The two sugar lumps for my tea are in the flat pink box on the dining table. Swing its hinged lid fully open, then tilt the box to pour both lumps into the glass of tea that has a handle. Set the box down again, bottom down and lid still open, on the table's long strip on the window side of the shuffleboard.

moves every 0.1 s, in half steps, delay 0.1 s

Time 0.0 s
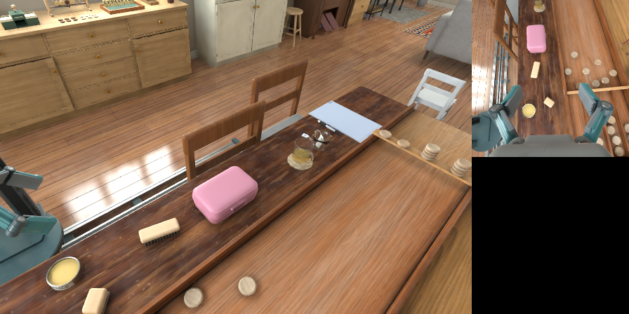C543 R429592317556573539560497420096e378556310

hold
B500503500
B500510500
B500520500
B500530500
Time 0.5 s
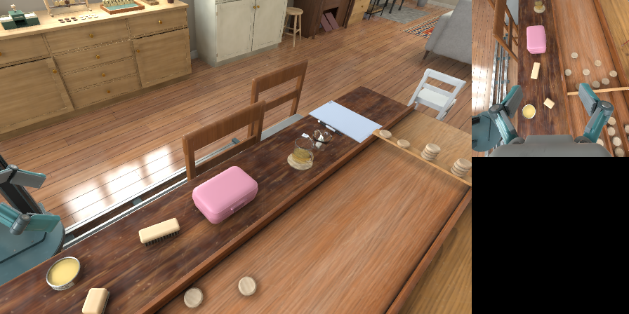C543 R431592319556573539560497420096e379556311

B500539500
B500546500
B500553500
B500559500
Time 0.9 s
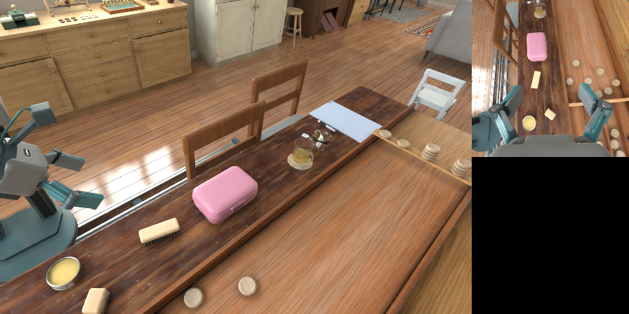C543 R445592330556573539560497420096e392556321

B500563500
B500566500
B500567500
B500567501
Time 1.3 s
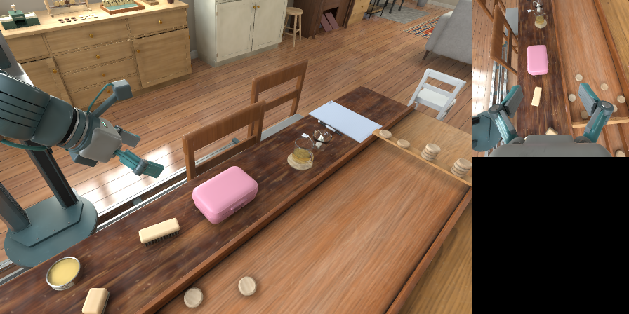C543 R467592349556573539560497420096e413556339

B500565501
B500562500
B500558500
B500552500
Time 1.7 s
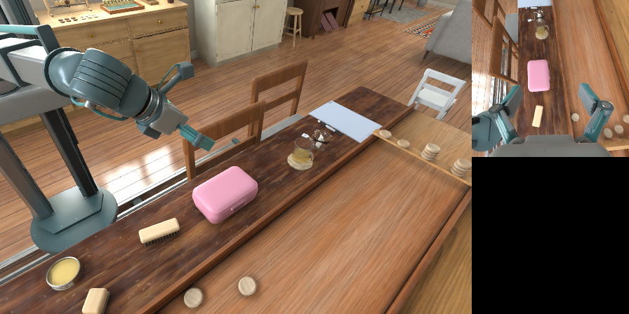C543 R489592368556573539560497420096e435556358

B500545500
B500537500
B500528500
B500518500
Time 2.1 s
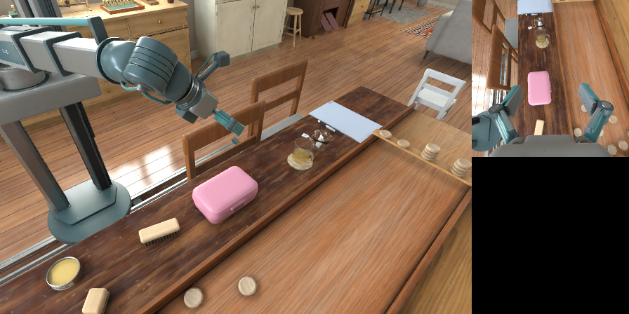C543 R503593380556573539560497420096e451556372

B500508500
hold
hold
hold
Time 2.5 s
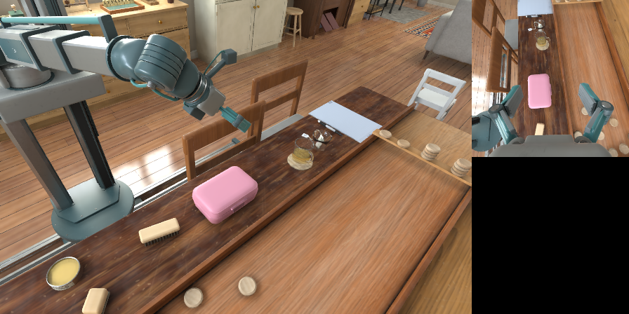C543 R505592382556573539560497420096e454556375

hold
hold
hold
R506518499484482493500
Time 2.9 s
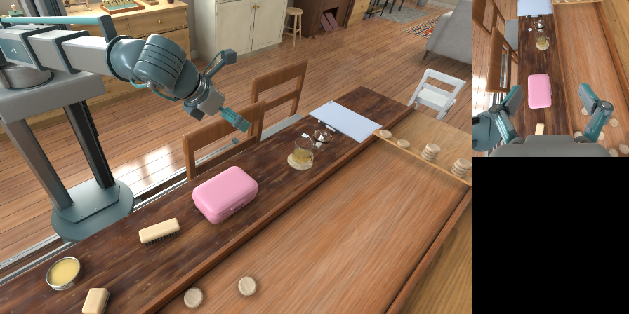C543 R505592382556573539560497420096e454556375

R513536499468462486500
R518552499455444483500
R521560499448436480500
R521564499444428478500
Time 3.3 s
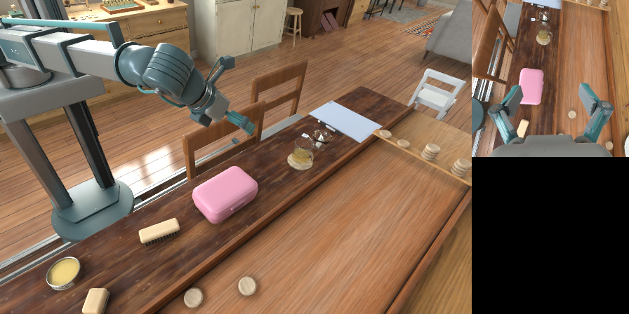C543 R508598382553576538575479437096e457559375

R521568499442422477500
R521568496442416477500
R521570496443414479500
R520568497444412480500
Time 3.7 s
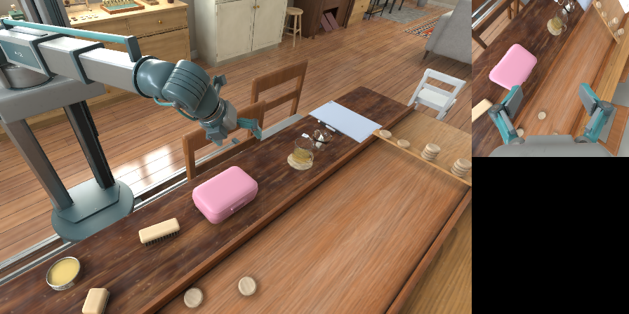C543 R511610381547581534588455486096e463566376

R520568497444412480500
R518566499446410481500
R517564497447408483500
R517562497450406483500
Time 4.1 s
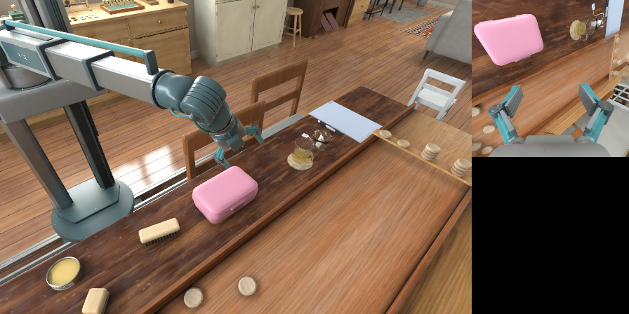C543 R514621381540587530574450545096e470574378

R515562498451406485500
R515562498454406486500
R513560499457404487500
R513560499458402488500
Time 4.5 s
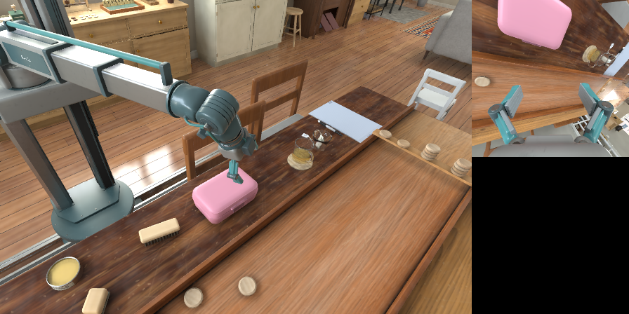C543 R517631381533591525532464588096e476580380

R513558499459402490500
R512556500462402491500
R511554498464400494500
R508554498466400495500
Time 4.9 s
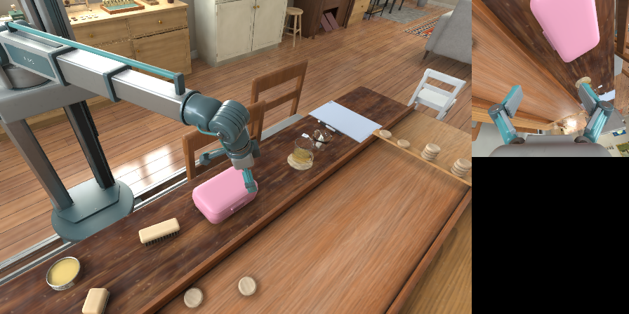C543 R519641381526595520476486596096e482587382

R508552498467400496500
R506552499470398497500
R507552500470398497500
R506550499472396501500
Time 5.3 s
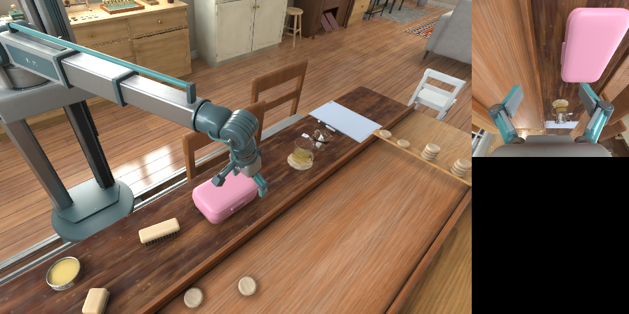C543 R520650380518597515427503568096e488594384

R506548499475396501500
R503548498478396502500
R503548498479398504500
R503542498482402504500
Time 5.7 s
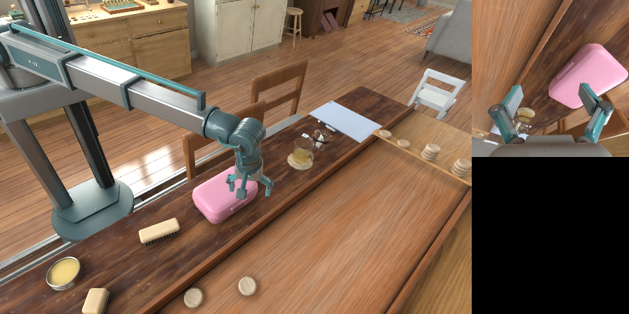C543 R521659380510599509401509513096e493600386

R503536501484410505500
R500532500488420507500
R500530500490428506500
R500526500492436507500
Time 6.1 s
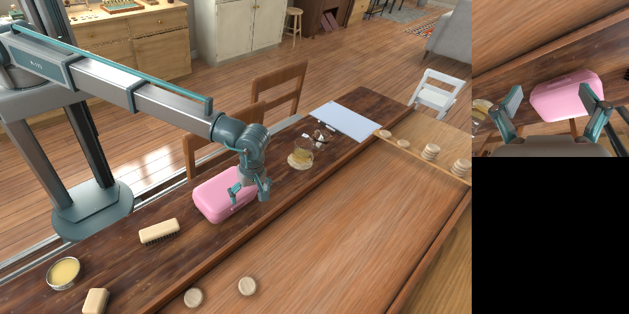C543 R521665380504600503408505462096e497606389

R500522500494444506500
R500514500496462505500
R500508500497480502500
hold
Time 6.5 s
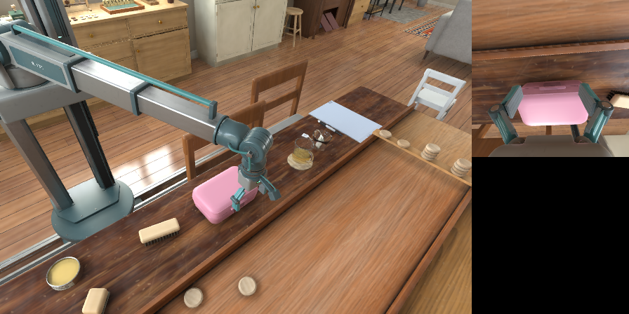C543 R521668380500600501423500437096e499609390

R500500500
hold
hold
R488530512
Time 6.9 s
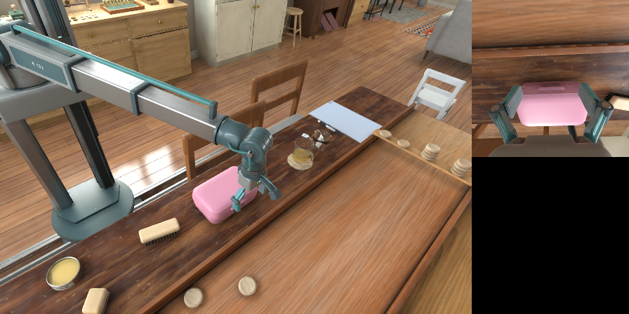C543 R521668380500600500424500435096e499609391

R477556521500498500500
R473572526
R479564522
R484548517
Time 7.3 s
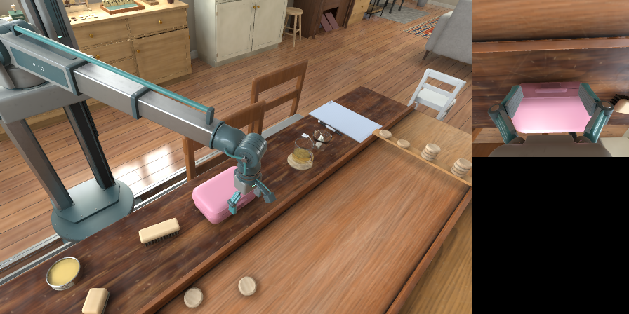C543 R518677383500600500424500435096e496616393

R488534514
R490520511
R494510509
R496504505
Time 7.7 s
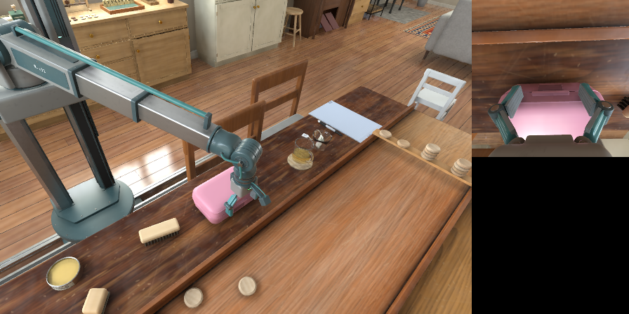C543 R516682385500600500424500435096e494622396

hold
R498500501500500500471
hold
R500500500
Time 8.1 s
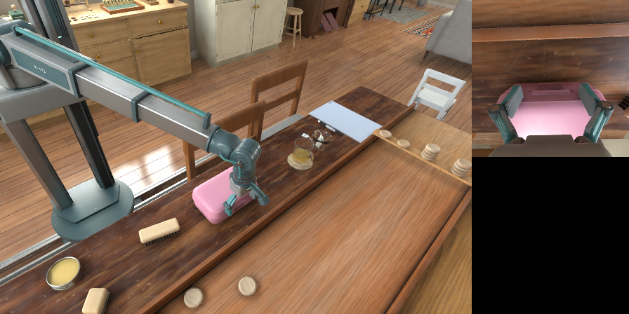C543 R516683386500600500424500435096e494622396

hold
hold
hold
hold
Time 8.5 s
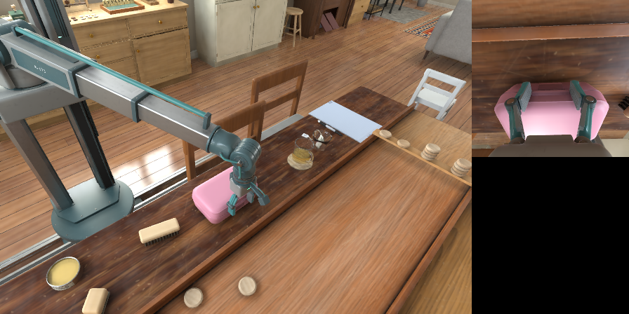C543 R516683386500600500424500435069e494622396

hold
R500498500
R498488501495500496500
R498472501490500492500
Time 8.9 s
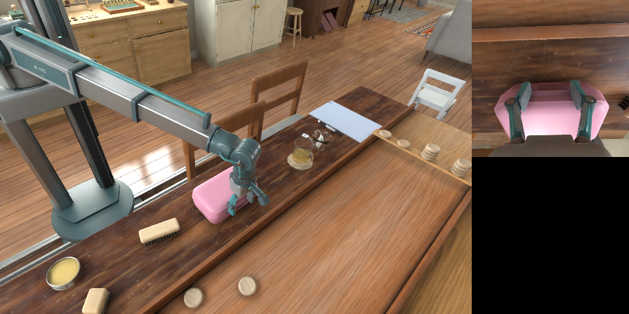C543 R516683386500600500424500435070e494622396

R494450506483500484500
R490432511478500479500
R484418519473500474500
R477412528470500474500
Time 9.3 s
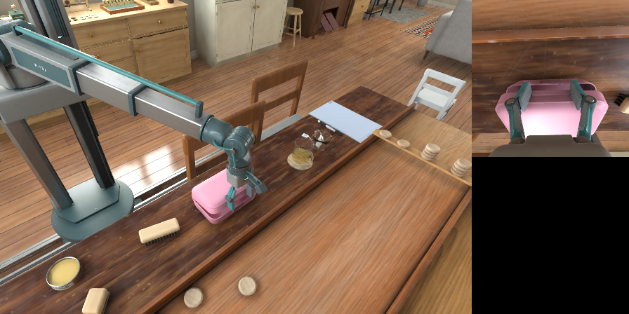C543 R515674386509599490424500435070e489616401

R468410536470500474500
R461412544469500472500
R455420553470500474500
R448428560470500474500
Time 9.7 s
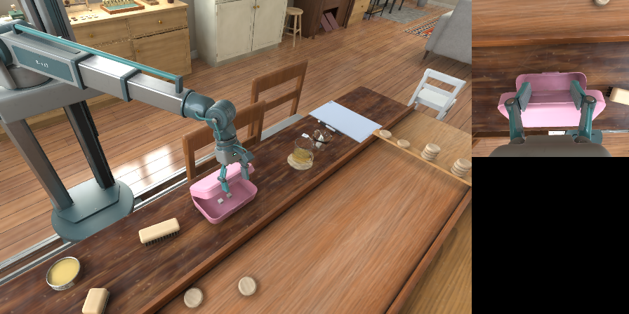C543 R510659393524593472424500435070e475606416

R442438566474500476500
R438450571475500478500
R437464573479500480500
R437476573481500484500
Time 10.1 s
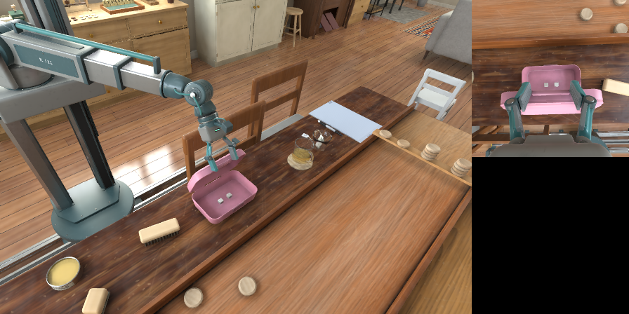C543 R500649404537583458424500435070e458601433

R441488569484500486500
R447498563488500491500
R455506553491500494500
R461510544494500494500
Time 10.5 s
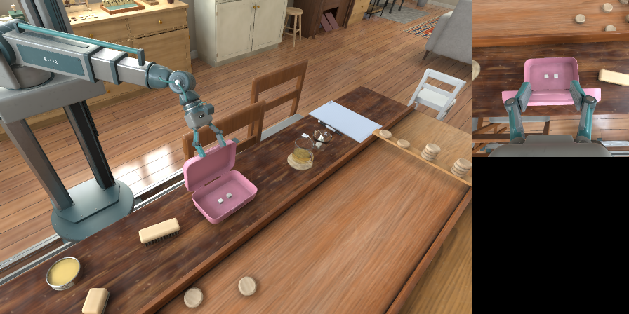C543 R490647415543575450424500435070e443602448

R471510534
R481510523
R490508511
R496506505
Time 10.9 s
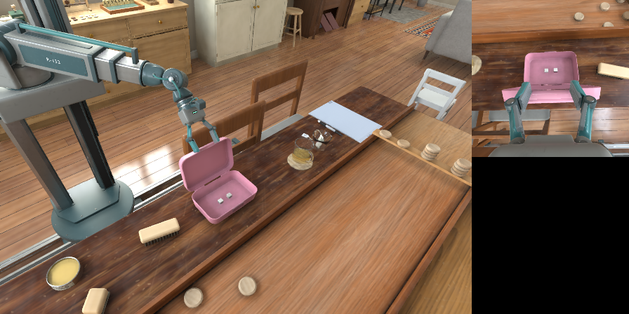C543 R485648421545573448424500435070e436604455

hold
hold
hold
R500500500500500500500
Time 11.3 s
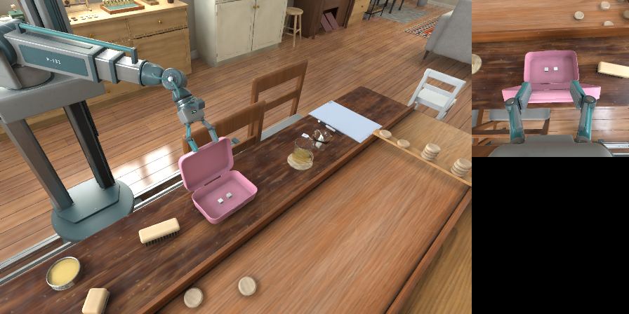C543 R485648421545573448424500435070e435604456

hold
hold
hold
R502500499500500500509
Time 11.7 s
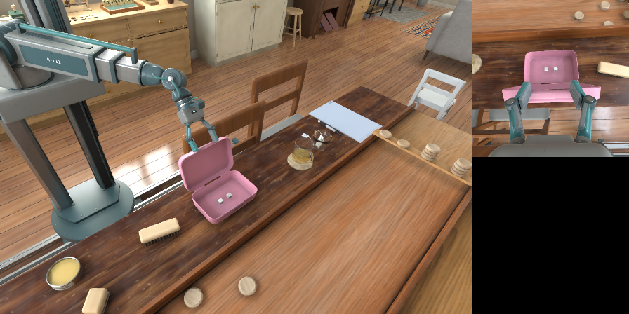C543 R485648421545573448424500435070e435604456

hold
hold
hold
R502500499
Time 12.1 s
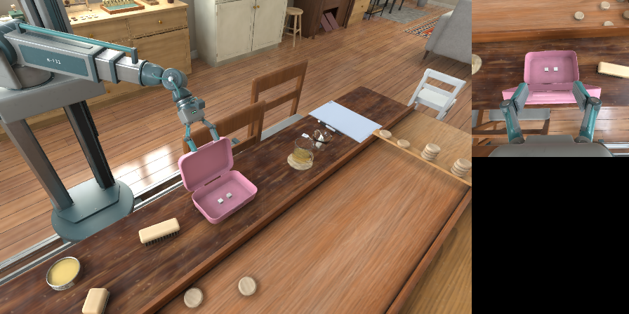C543 R485648421545573448424500435079e435604456

R524496485501500506500
R555490467503500512500
R586494460506500517500
R604506463507502519460
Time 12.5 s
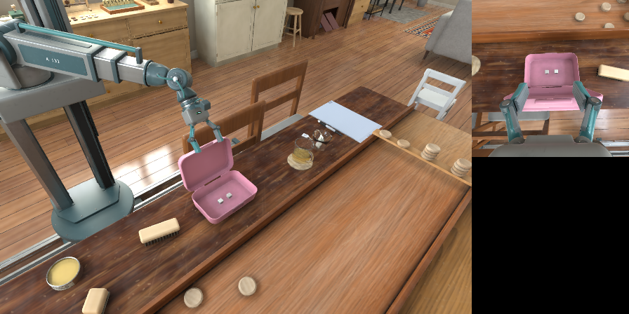C543 R490647418542575449424498435079e440603453

R611522475506502517460
R610536485505502516460
R605552492505500516464
R600564500505500516500
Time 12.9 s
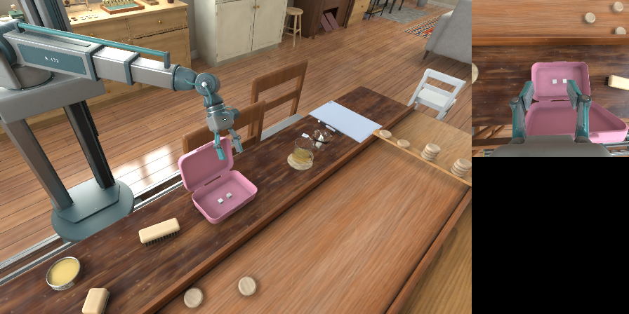C543 R508651414533581451424493436053e462602447

R589578507505500516500
R573590512506502517500
R550596517505502516500
R527594517504502514500
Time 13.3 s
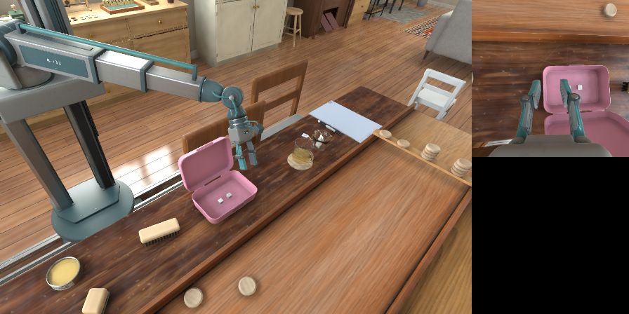C543 R523664415525585454425487436036e482611446

R509570515503500510500
R502538508
hold
hold
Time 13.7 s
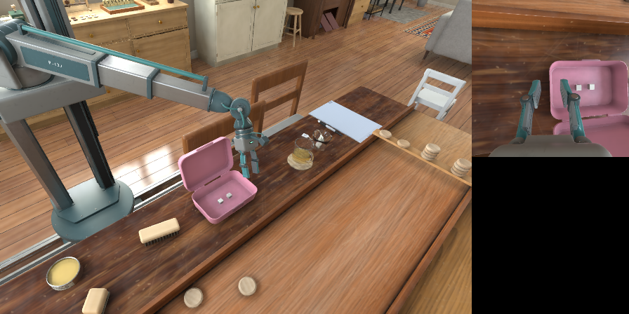C543 R525675417520587455425484436036e489621447

hold
R502524492
R504546484
R505562481500502500500
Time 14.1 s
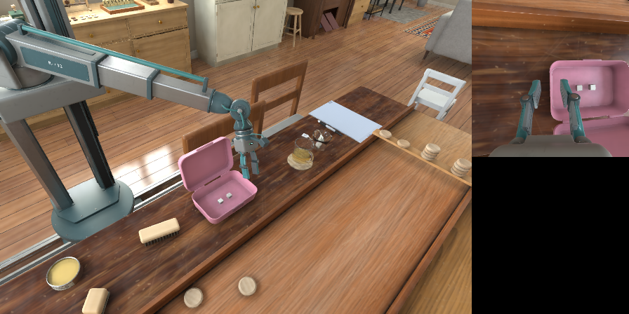C543 R525677416520587455425484435036e489622447

R503562482
R501550486
R501536490
R500522493
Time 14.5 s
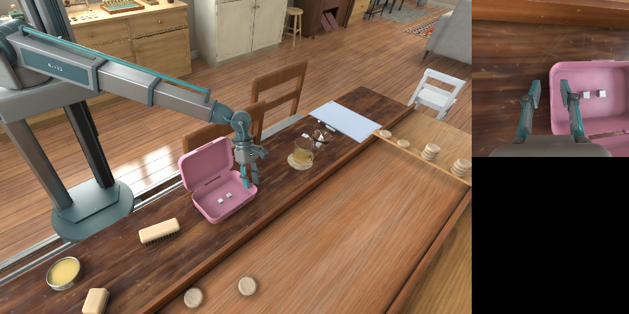C543 R526686414520587455425484436036e490631444

hold
hold
R500500500500500500464
hold
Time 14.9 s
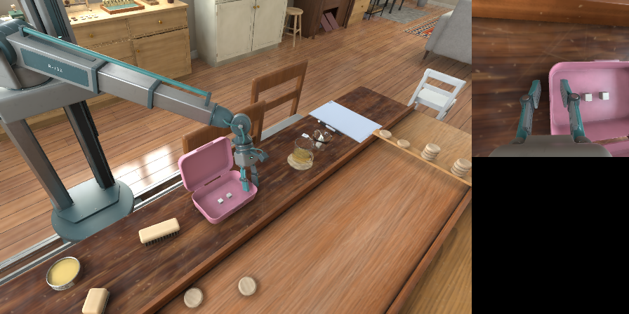C543 R526688413520587455425484436036e491633443

hold
hold
hold
hold
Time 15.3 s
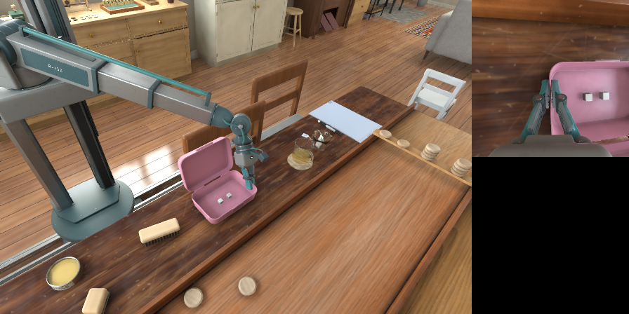C543 R526689413520587455425484436003e491633443

R500500500
hold
R500494500
R503466501503500501500
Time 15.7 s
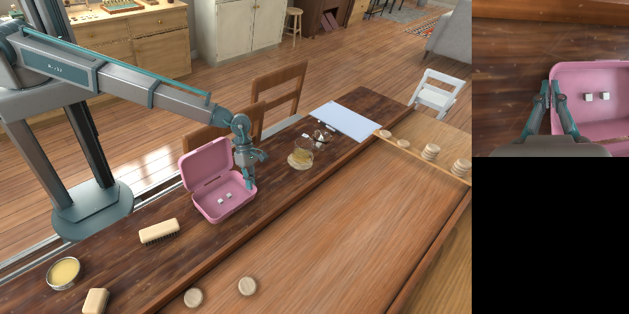C543 R526689413520587455425484436002e490633443

R508432505504500500500
R522402513513504499500
R539386521522506498500
R557380528530510496500
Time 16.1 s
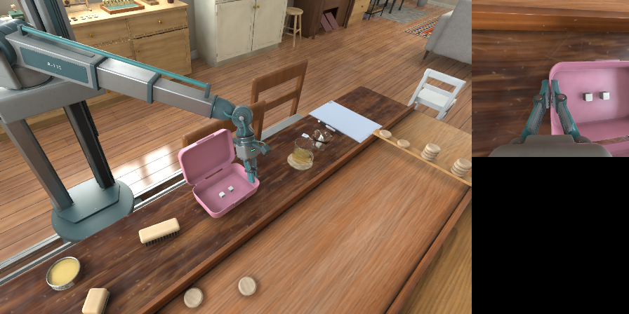C543 R528677414521589459424489436002e491625443

R572382534532512495500
R584392538534514494500
R593400542535516493500
R603410543536518490500
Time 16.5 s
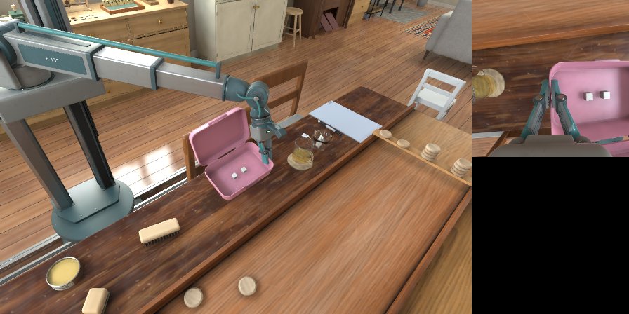C543 R540658420522594475419503442002e501605439

R608416542536520490500
R610422543535520488500
R613424544535522488500
R616428544536524485500
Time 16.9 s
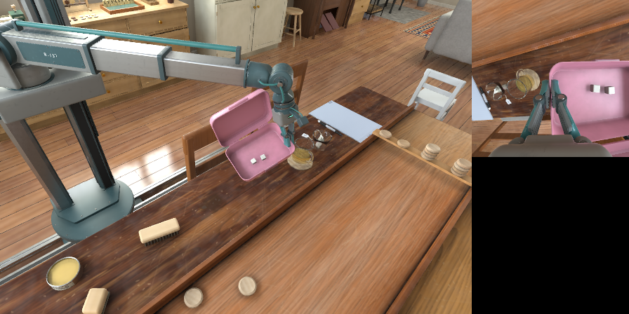C543 R558645427527596492413520454002e516592437

R618430543537524484500
R617436542536524483500
R614440541535524481500
R608446540534526479500
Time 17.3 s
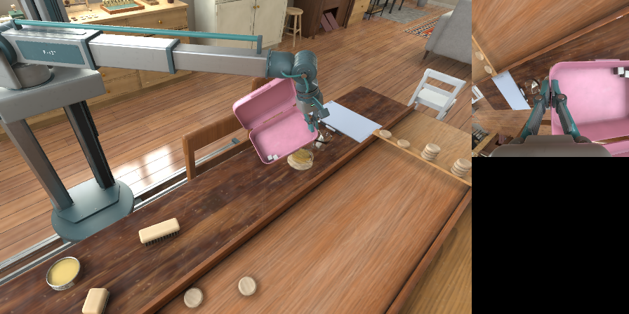C543 R578634434536593508411537473002e531583435

R603450538535526476500
R593458534535524476500
R585464532534524475500
R575470527533522473500
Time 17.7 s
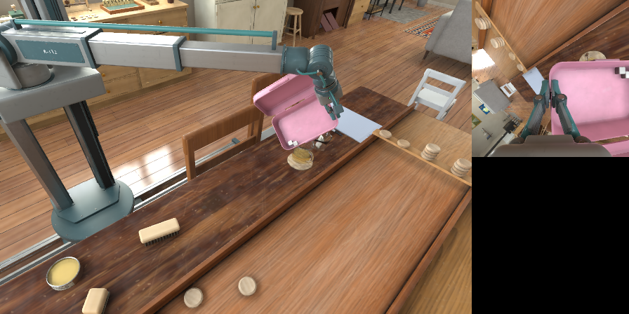C543 R595626441550584519415552495002e541579435

R564476524532522471500
R549482519532520471500
R538488517531518470500
R525496510529516471500
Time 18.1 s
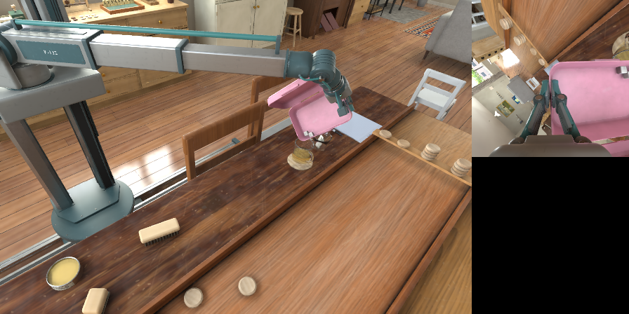C543 R606622445566570526425565516002e544582435

R516506507526514473500
R507508503517510482500
hold
hold
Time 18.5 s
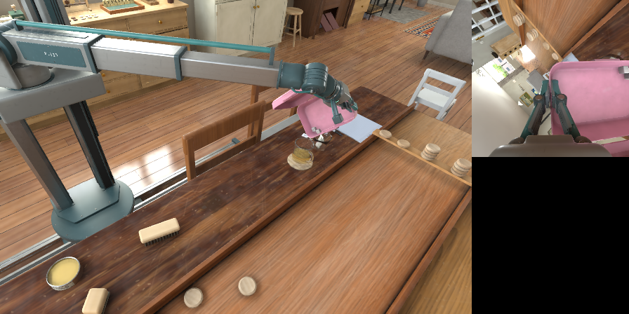C543 R609622446578556529437572530002e540590435

hold
hold
R487500489509500492500
R470498478516502483500
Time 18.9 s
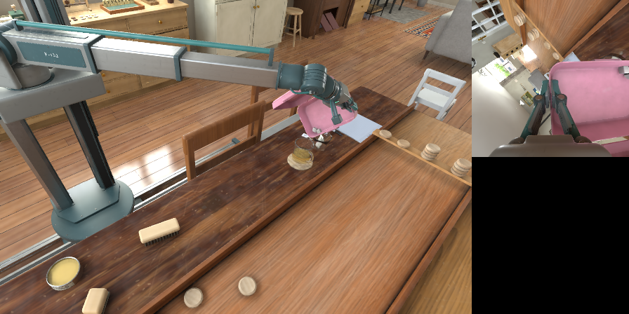C543 R609622446578555529438572531002e540591435

R456502466522502475500
R451502462525502471500
R451504462526500470500
R454504463526500473500
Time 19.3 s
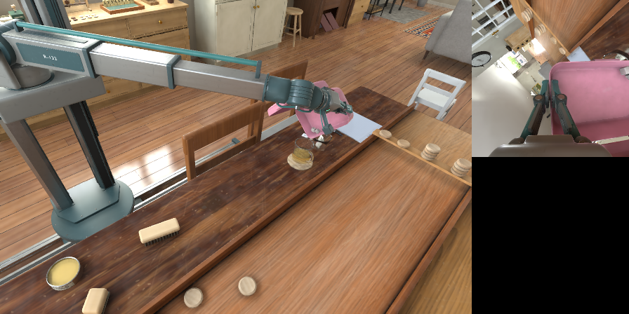C543 R602623441586540533449576540002e530598429

R458506465522500475500
R461506467520500476500
R466506471520500479500
R470506474518500480500
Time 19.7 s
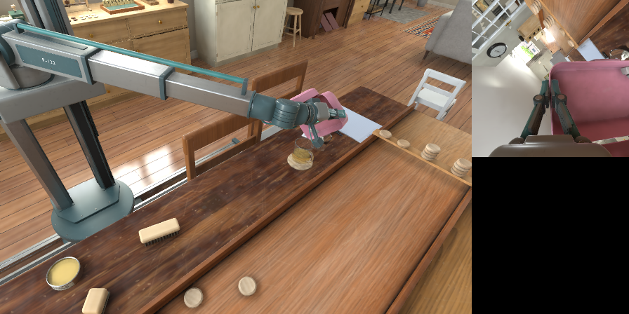C543 R595624435590522537461578549002e521608421

R473506479516500483500
R477508481515500486500
R486504488
hold
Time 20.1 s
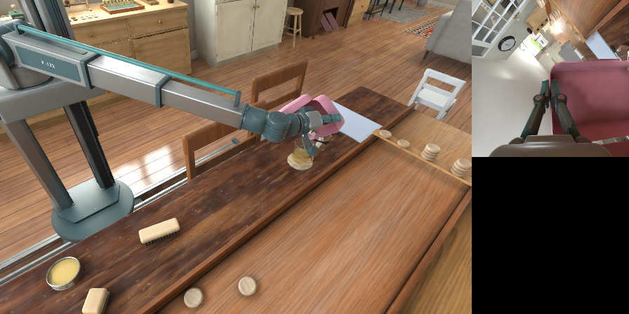C543 R591625431592509539469577556002e515616417

hold
R498500501502500499500
hold
hold
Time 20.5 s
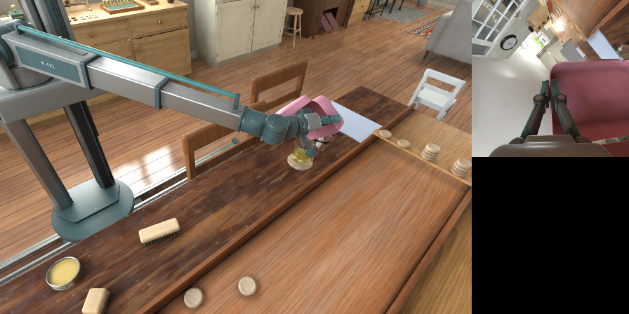C543 R590625431592507539470576557002e514618416

hold
hold
R514492512493500511500
R530486526486500523500
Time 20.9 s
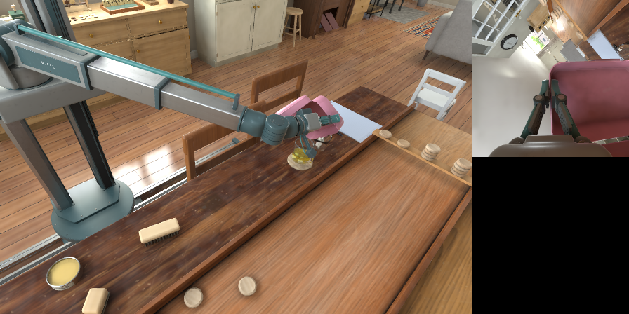C543 R590626431592507539470577557002e514618417

R546480537477498531500
R554480542474500534500
R556486543472500538500
R559488546472500538500
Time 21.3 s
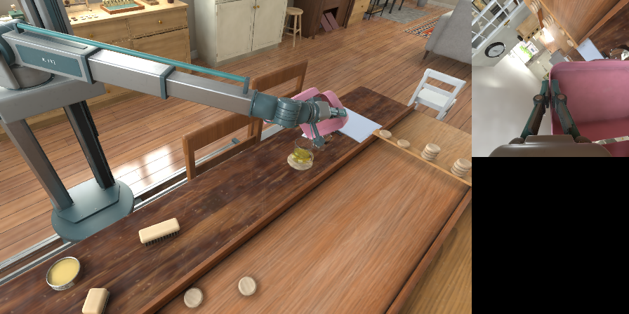C543 R598623437589528537456577546002e522607422

R557494547472500538500
R553496541472498538500
R532496525471494537500
R509490506471490537500
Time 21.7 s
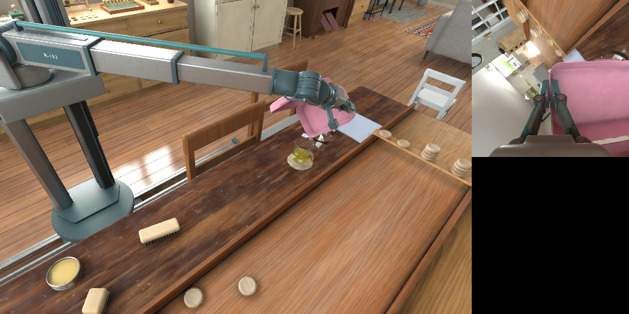C543 R607622445579552531440573532002e536594431

R486494492470486535500
R472500484470484535500
R459512478469482533500
R448518473470480532500
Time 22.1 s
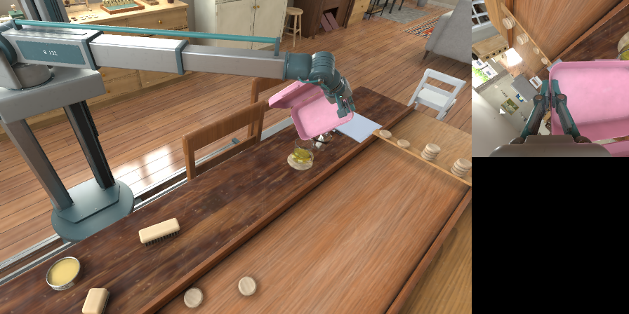C543 R605622444565572526424564514002e543583434

R434524468469478530500
R422528463468476529500
R413536461468476529500
R405540459467476527500
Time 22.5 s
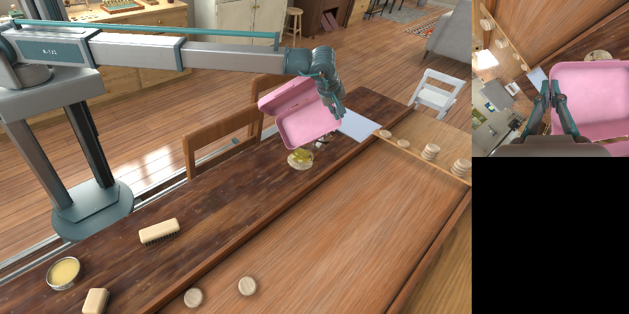C543 R594626439549585518414551492002e542579433

R397546457466474525500
R391552456467474522500
R386558455466474521500
R385562453466476521500
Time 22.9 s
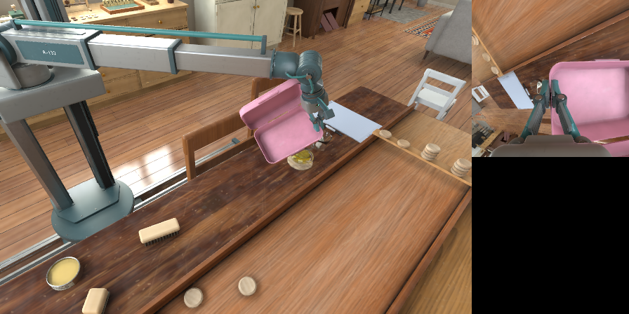C543 R577635431535593507411536470002e534582433

R385566453465476519500
R386570455464478517500
R388574454464478517500
R390578454464480515500
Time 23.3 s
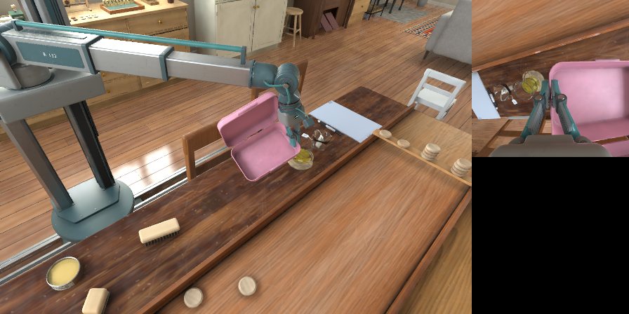C543 R558646424527596491414519452002e520590434

R396584453464480515500
R403590456463482513500
R411600458463484513500
R421606462465486512500
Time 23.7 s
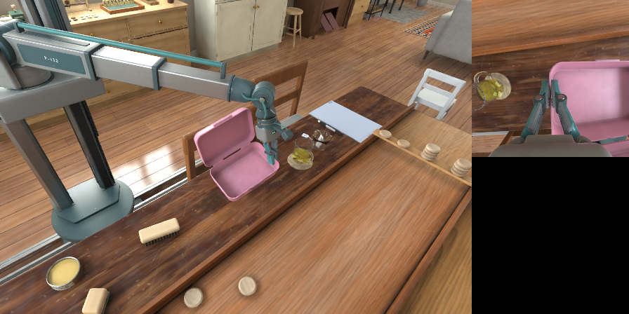C543 R541661416522594474420502440002e505604436

R435612467468488510500
R449612475472492508500
R467602485480496505500
R481582493489498505500
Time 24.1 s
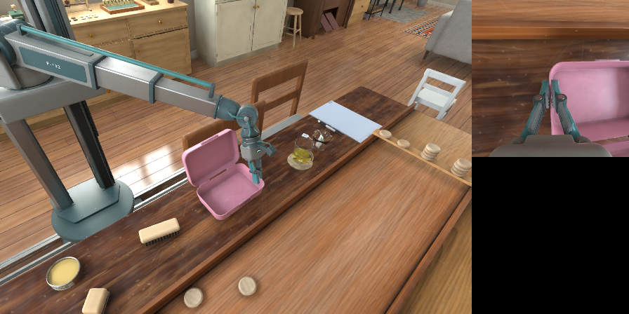C543 R530680410520589459424488436002e495622439

R493552497
R497526499
hold
R498502501498500501500
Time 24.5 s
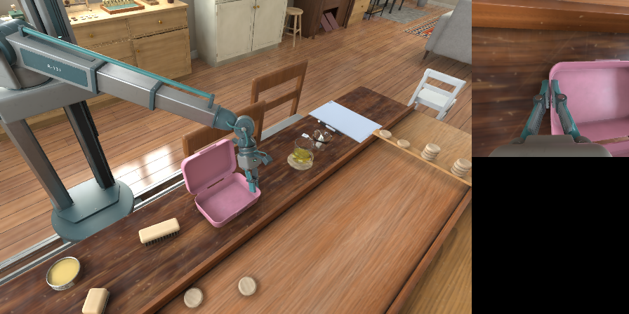C543 R529688410520587456425485436002e493633440

hold
R500500500
hold
hold
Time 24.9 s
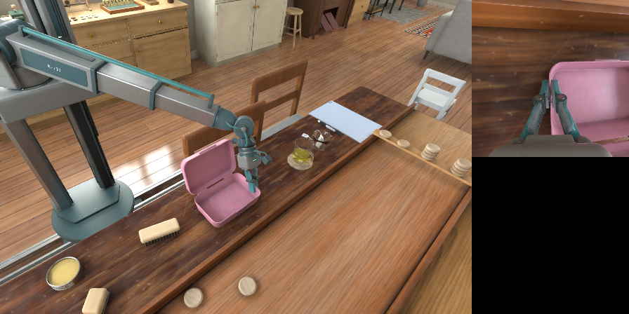C543 R528688410520587455425485436002e493633440

R500502500498500501530
hold
hold
hold
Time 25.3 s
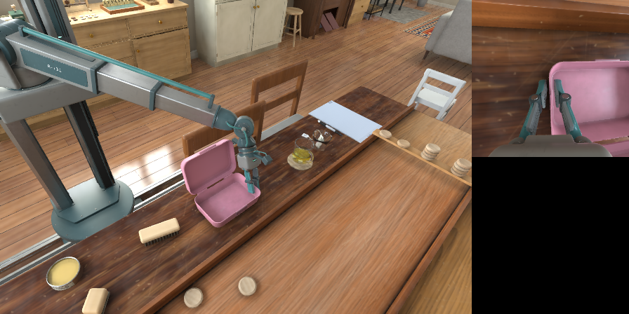C543 R528689410520587455425484436019e493633440

hold
hold
R500482504
R498450513
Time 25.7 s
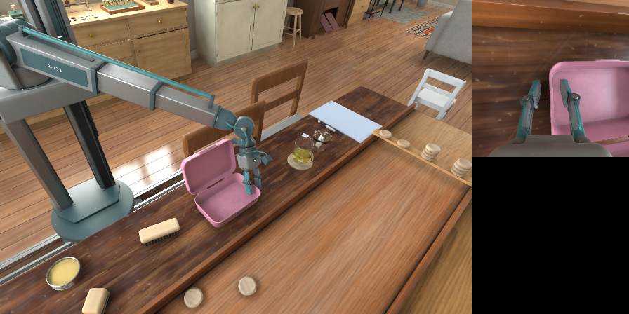C543 R528689410520587455425484436036e493634441

R499418517
R499398514
R508388505500500500540
R513388494500500500540
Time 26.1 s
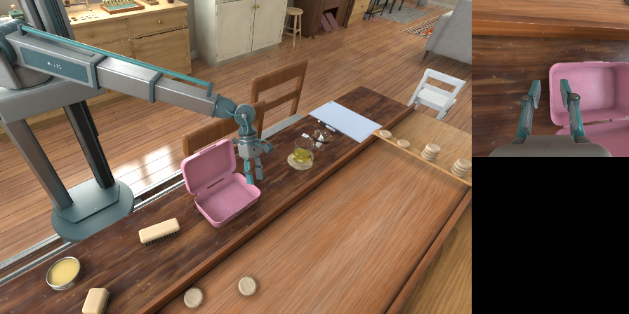C543 R528675412520587455425484436036e493624443

R518388487500500500540
R519392481500500500540
R517412482500500500540
R512448488500500500540
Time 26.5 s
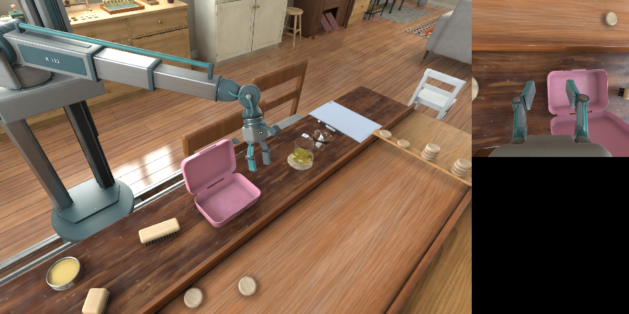C543 R531657410520587455425484436063e495607441

hold
hold
hold
R500498500
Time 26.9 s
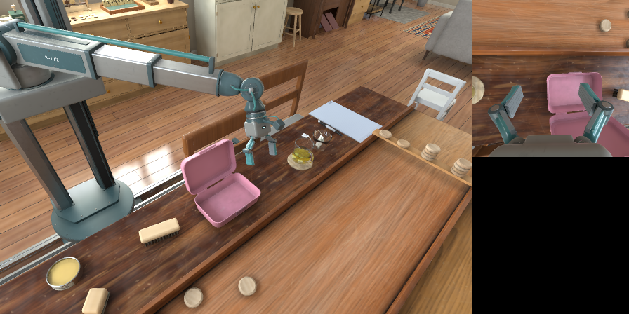C543 R532652409520587455425484436096e497602440

hold
hold
hold
hold
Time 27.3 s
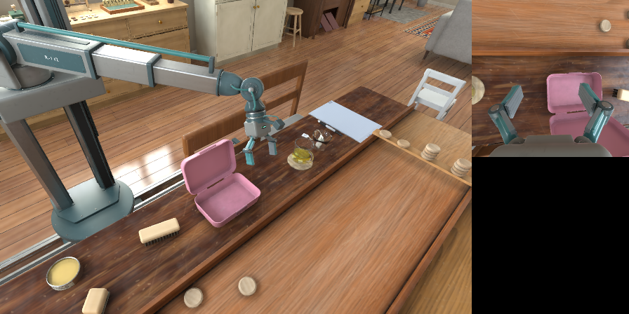C543 R532652409520587455425484436096e497601440

hold
hold
hold
hold
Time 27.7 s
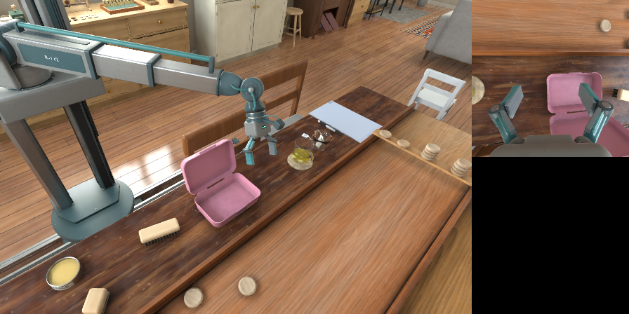C543 R532652409520587455425484436096e497601440

hold
hold
hold
hold
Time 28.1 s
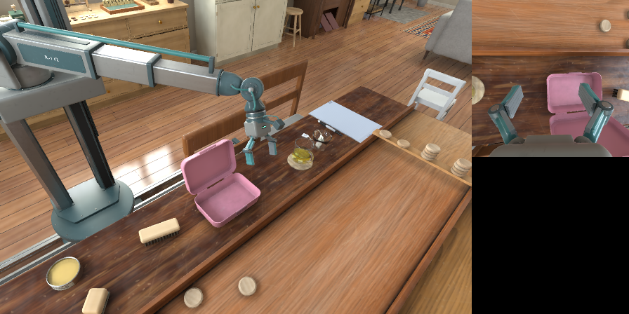C543 R532652409520587455425484436096e497601440

hold
hold
hold
hold
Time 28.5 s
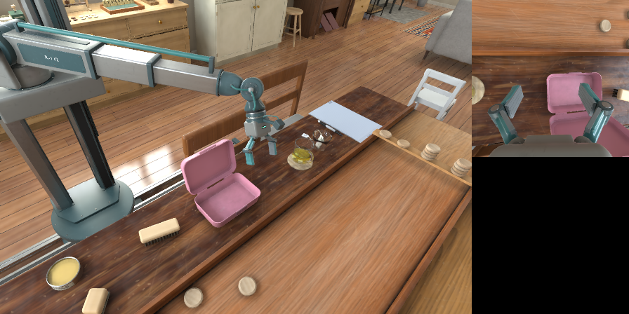C543 R532652409520587455425484436096e497601440

done
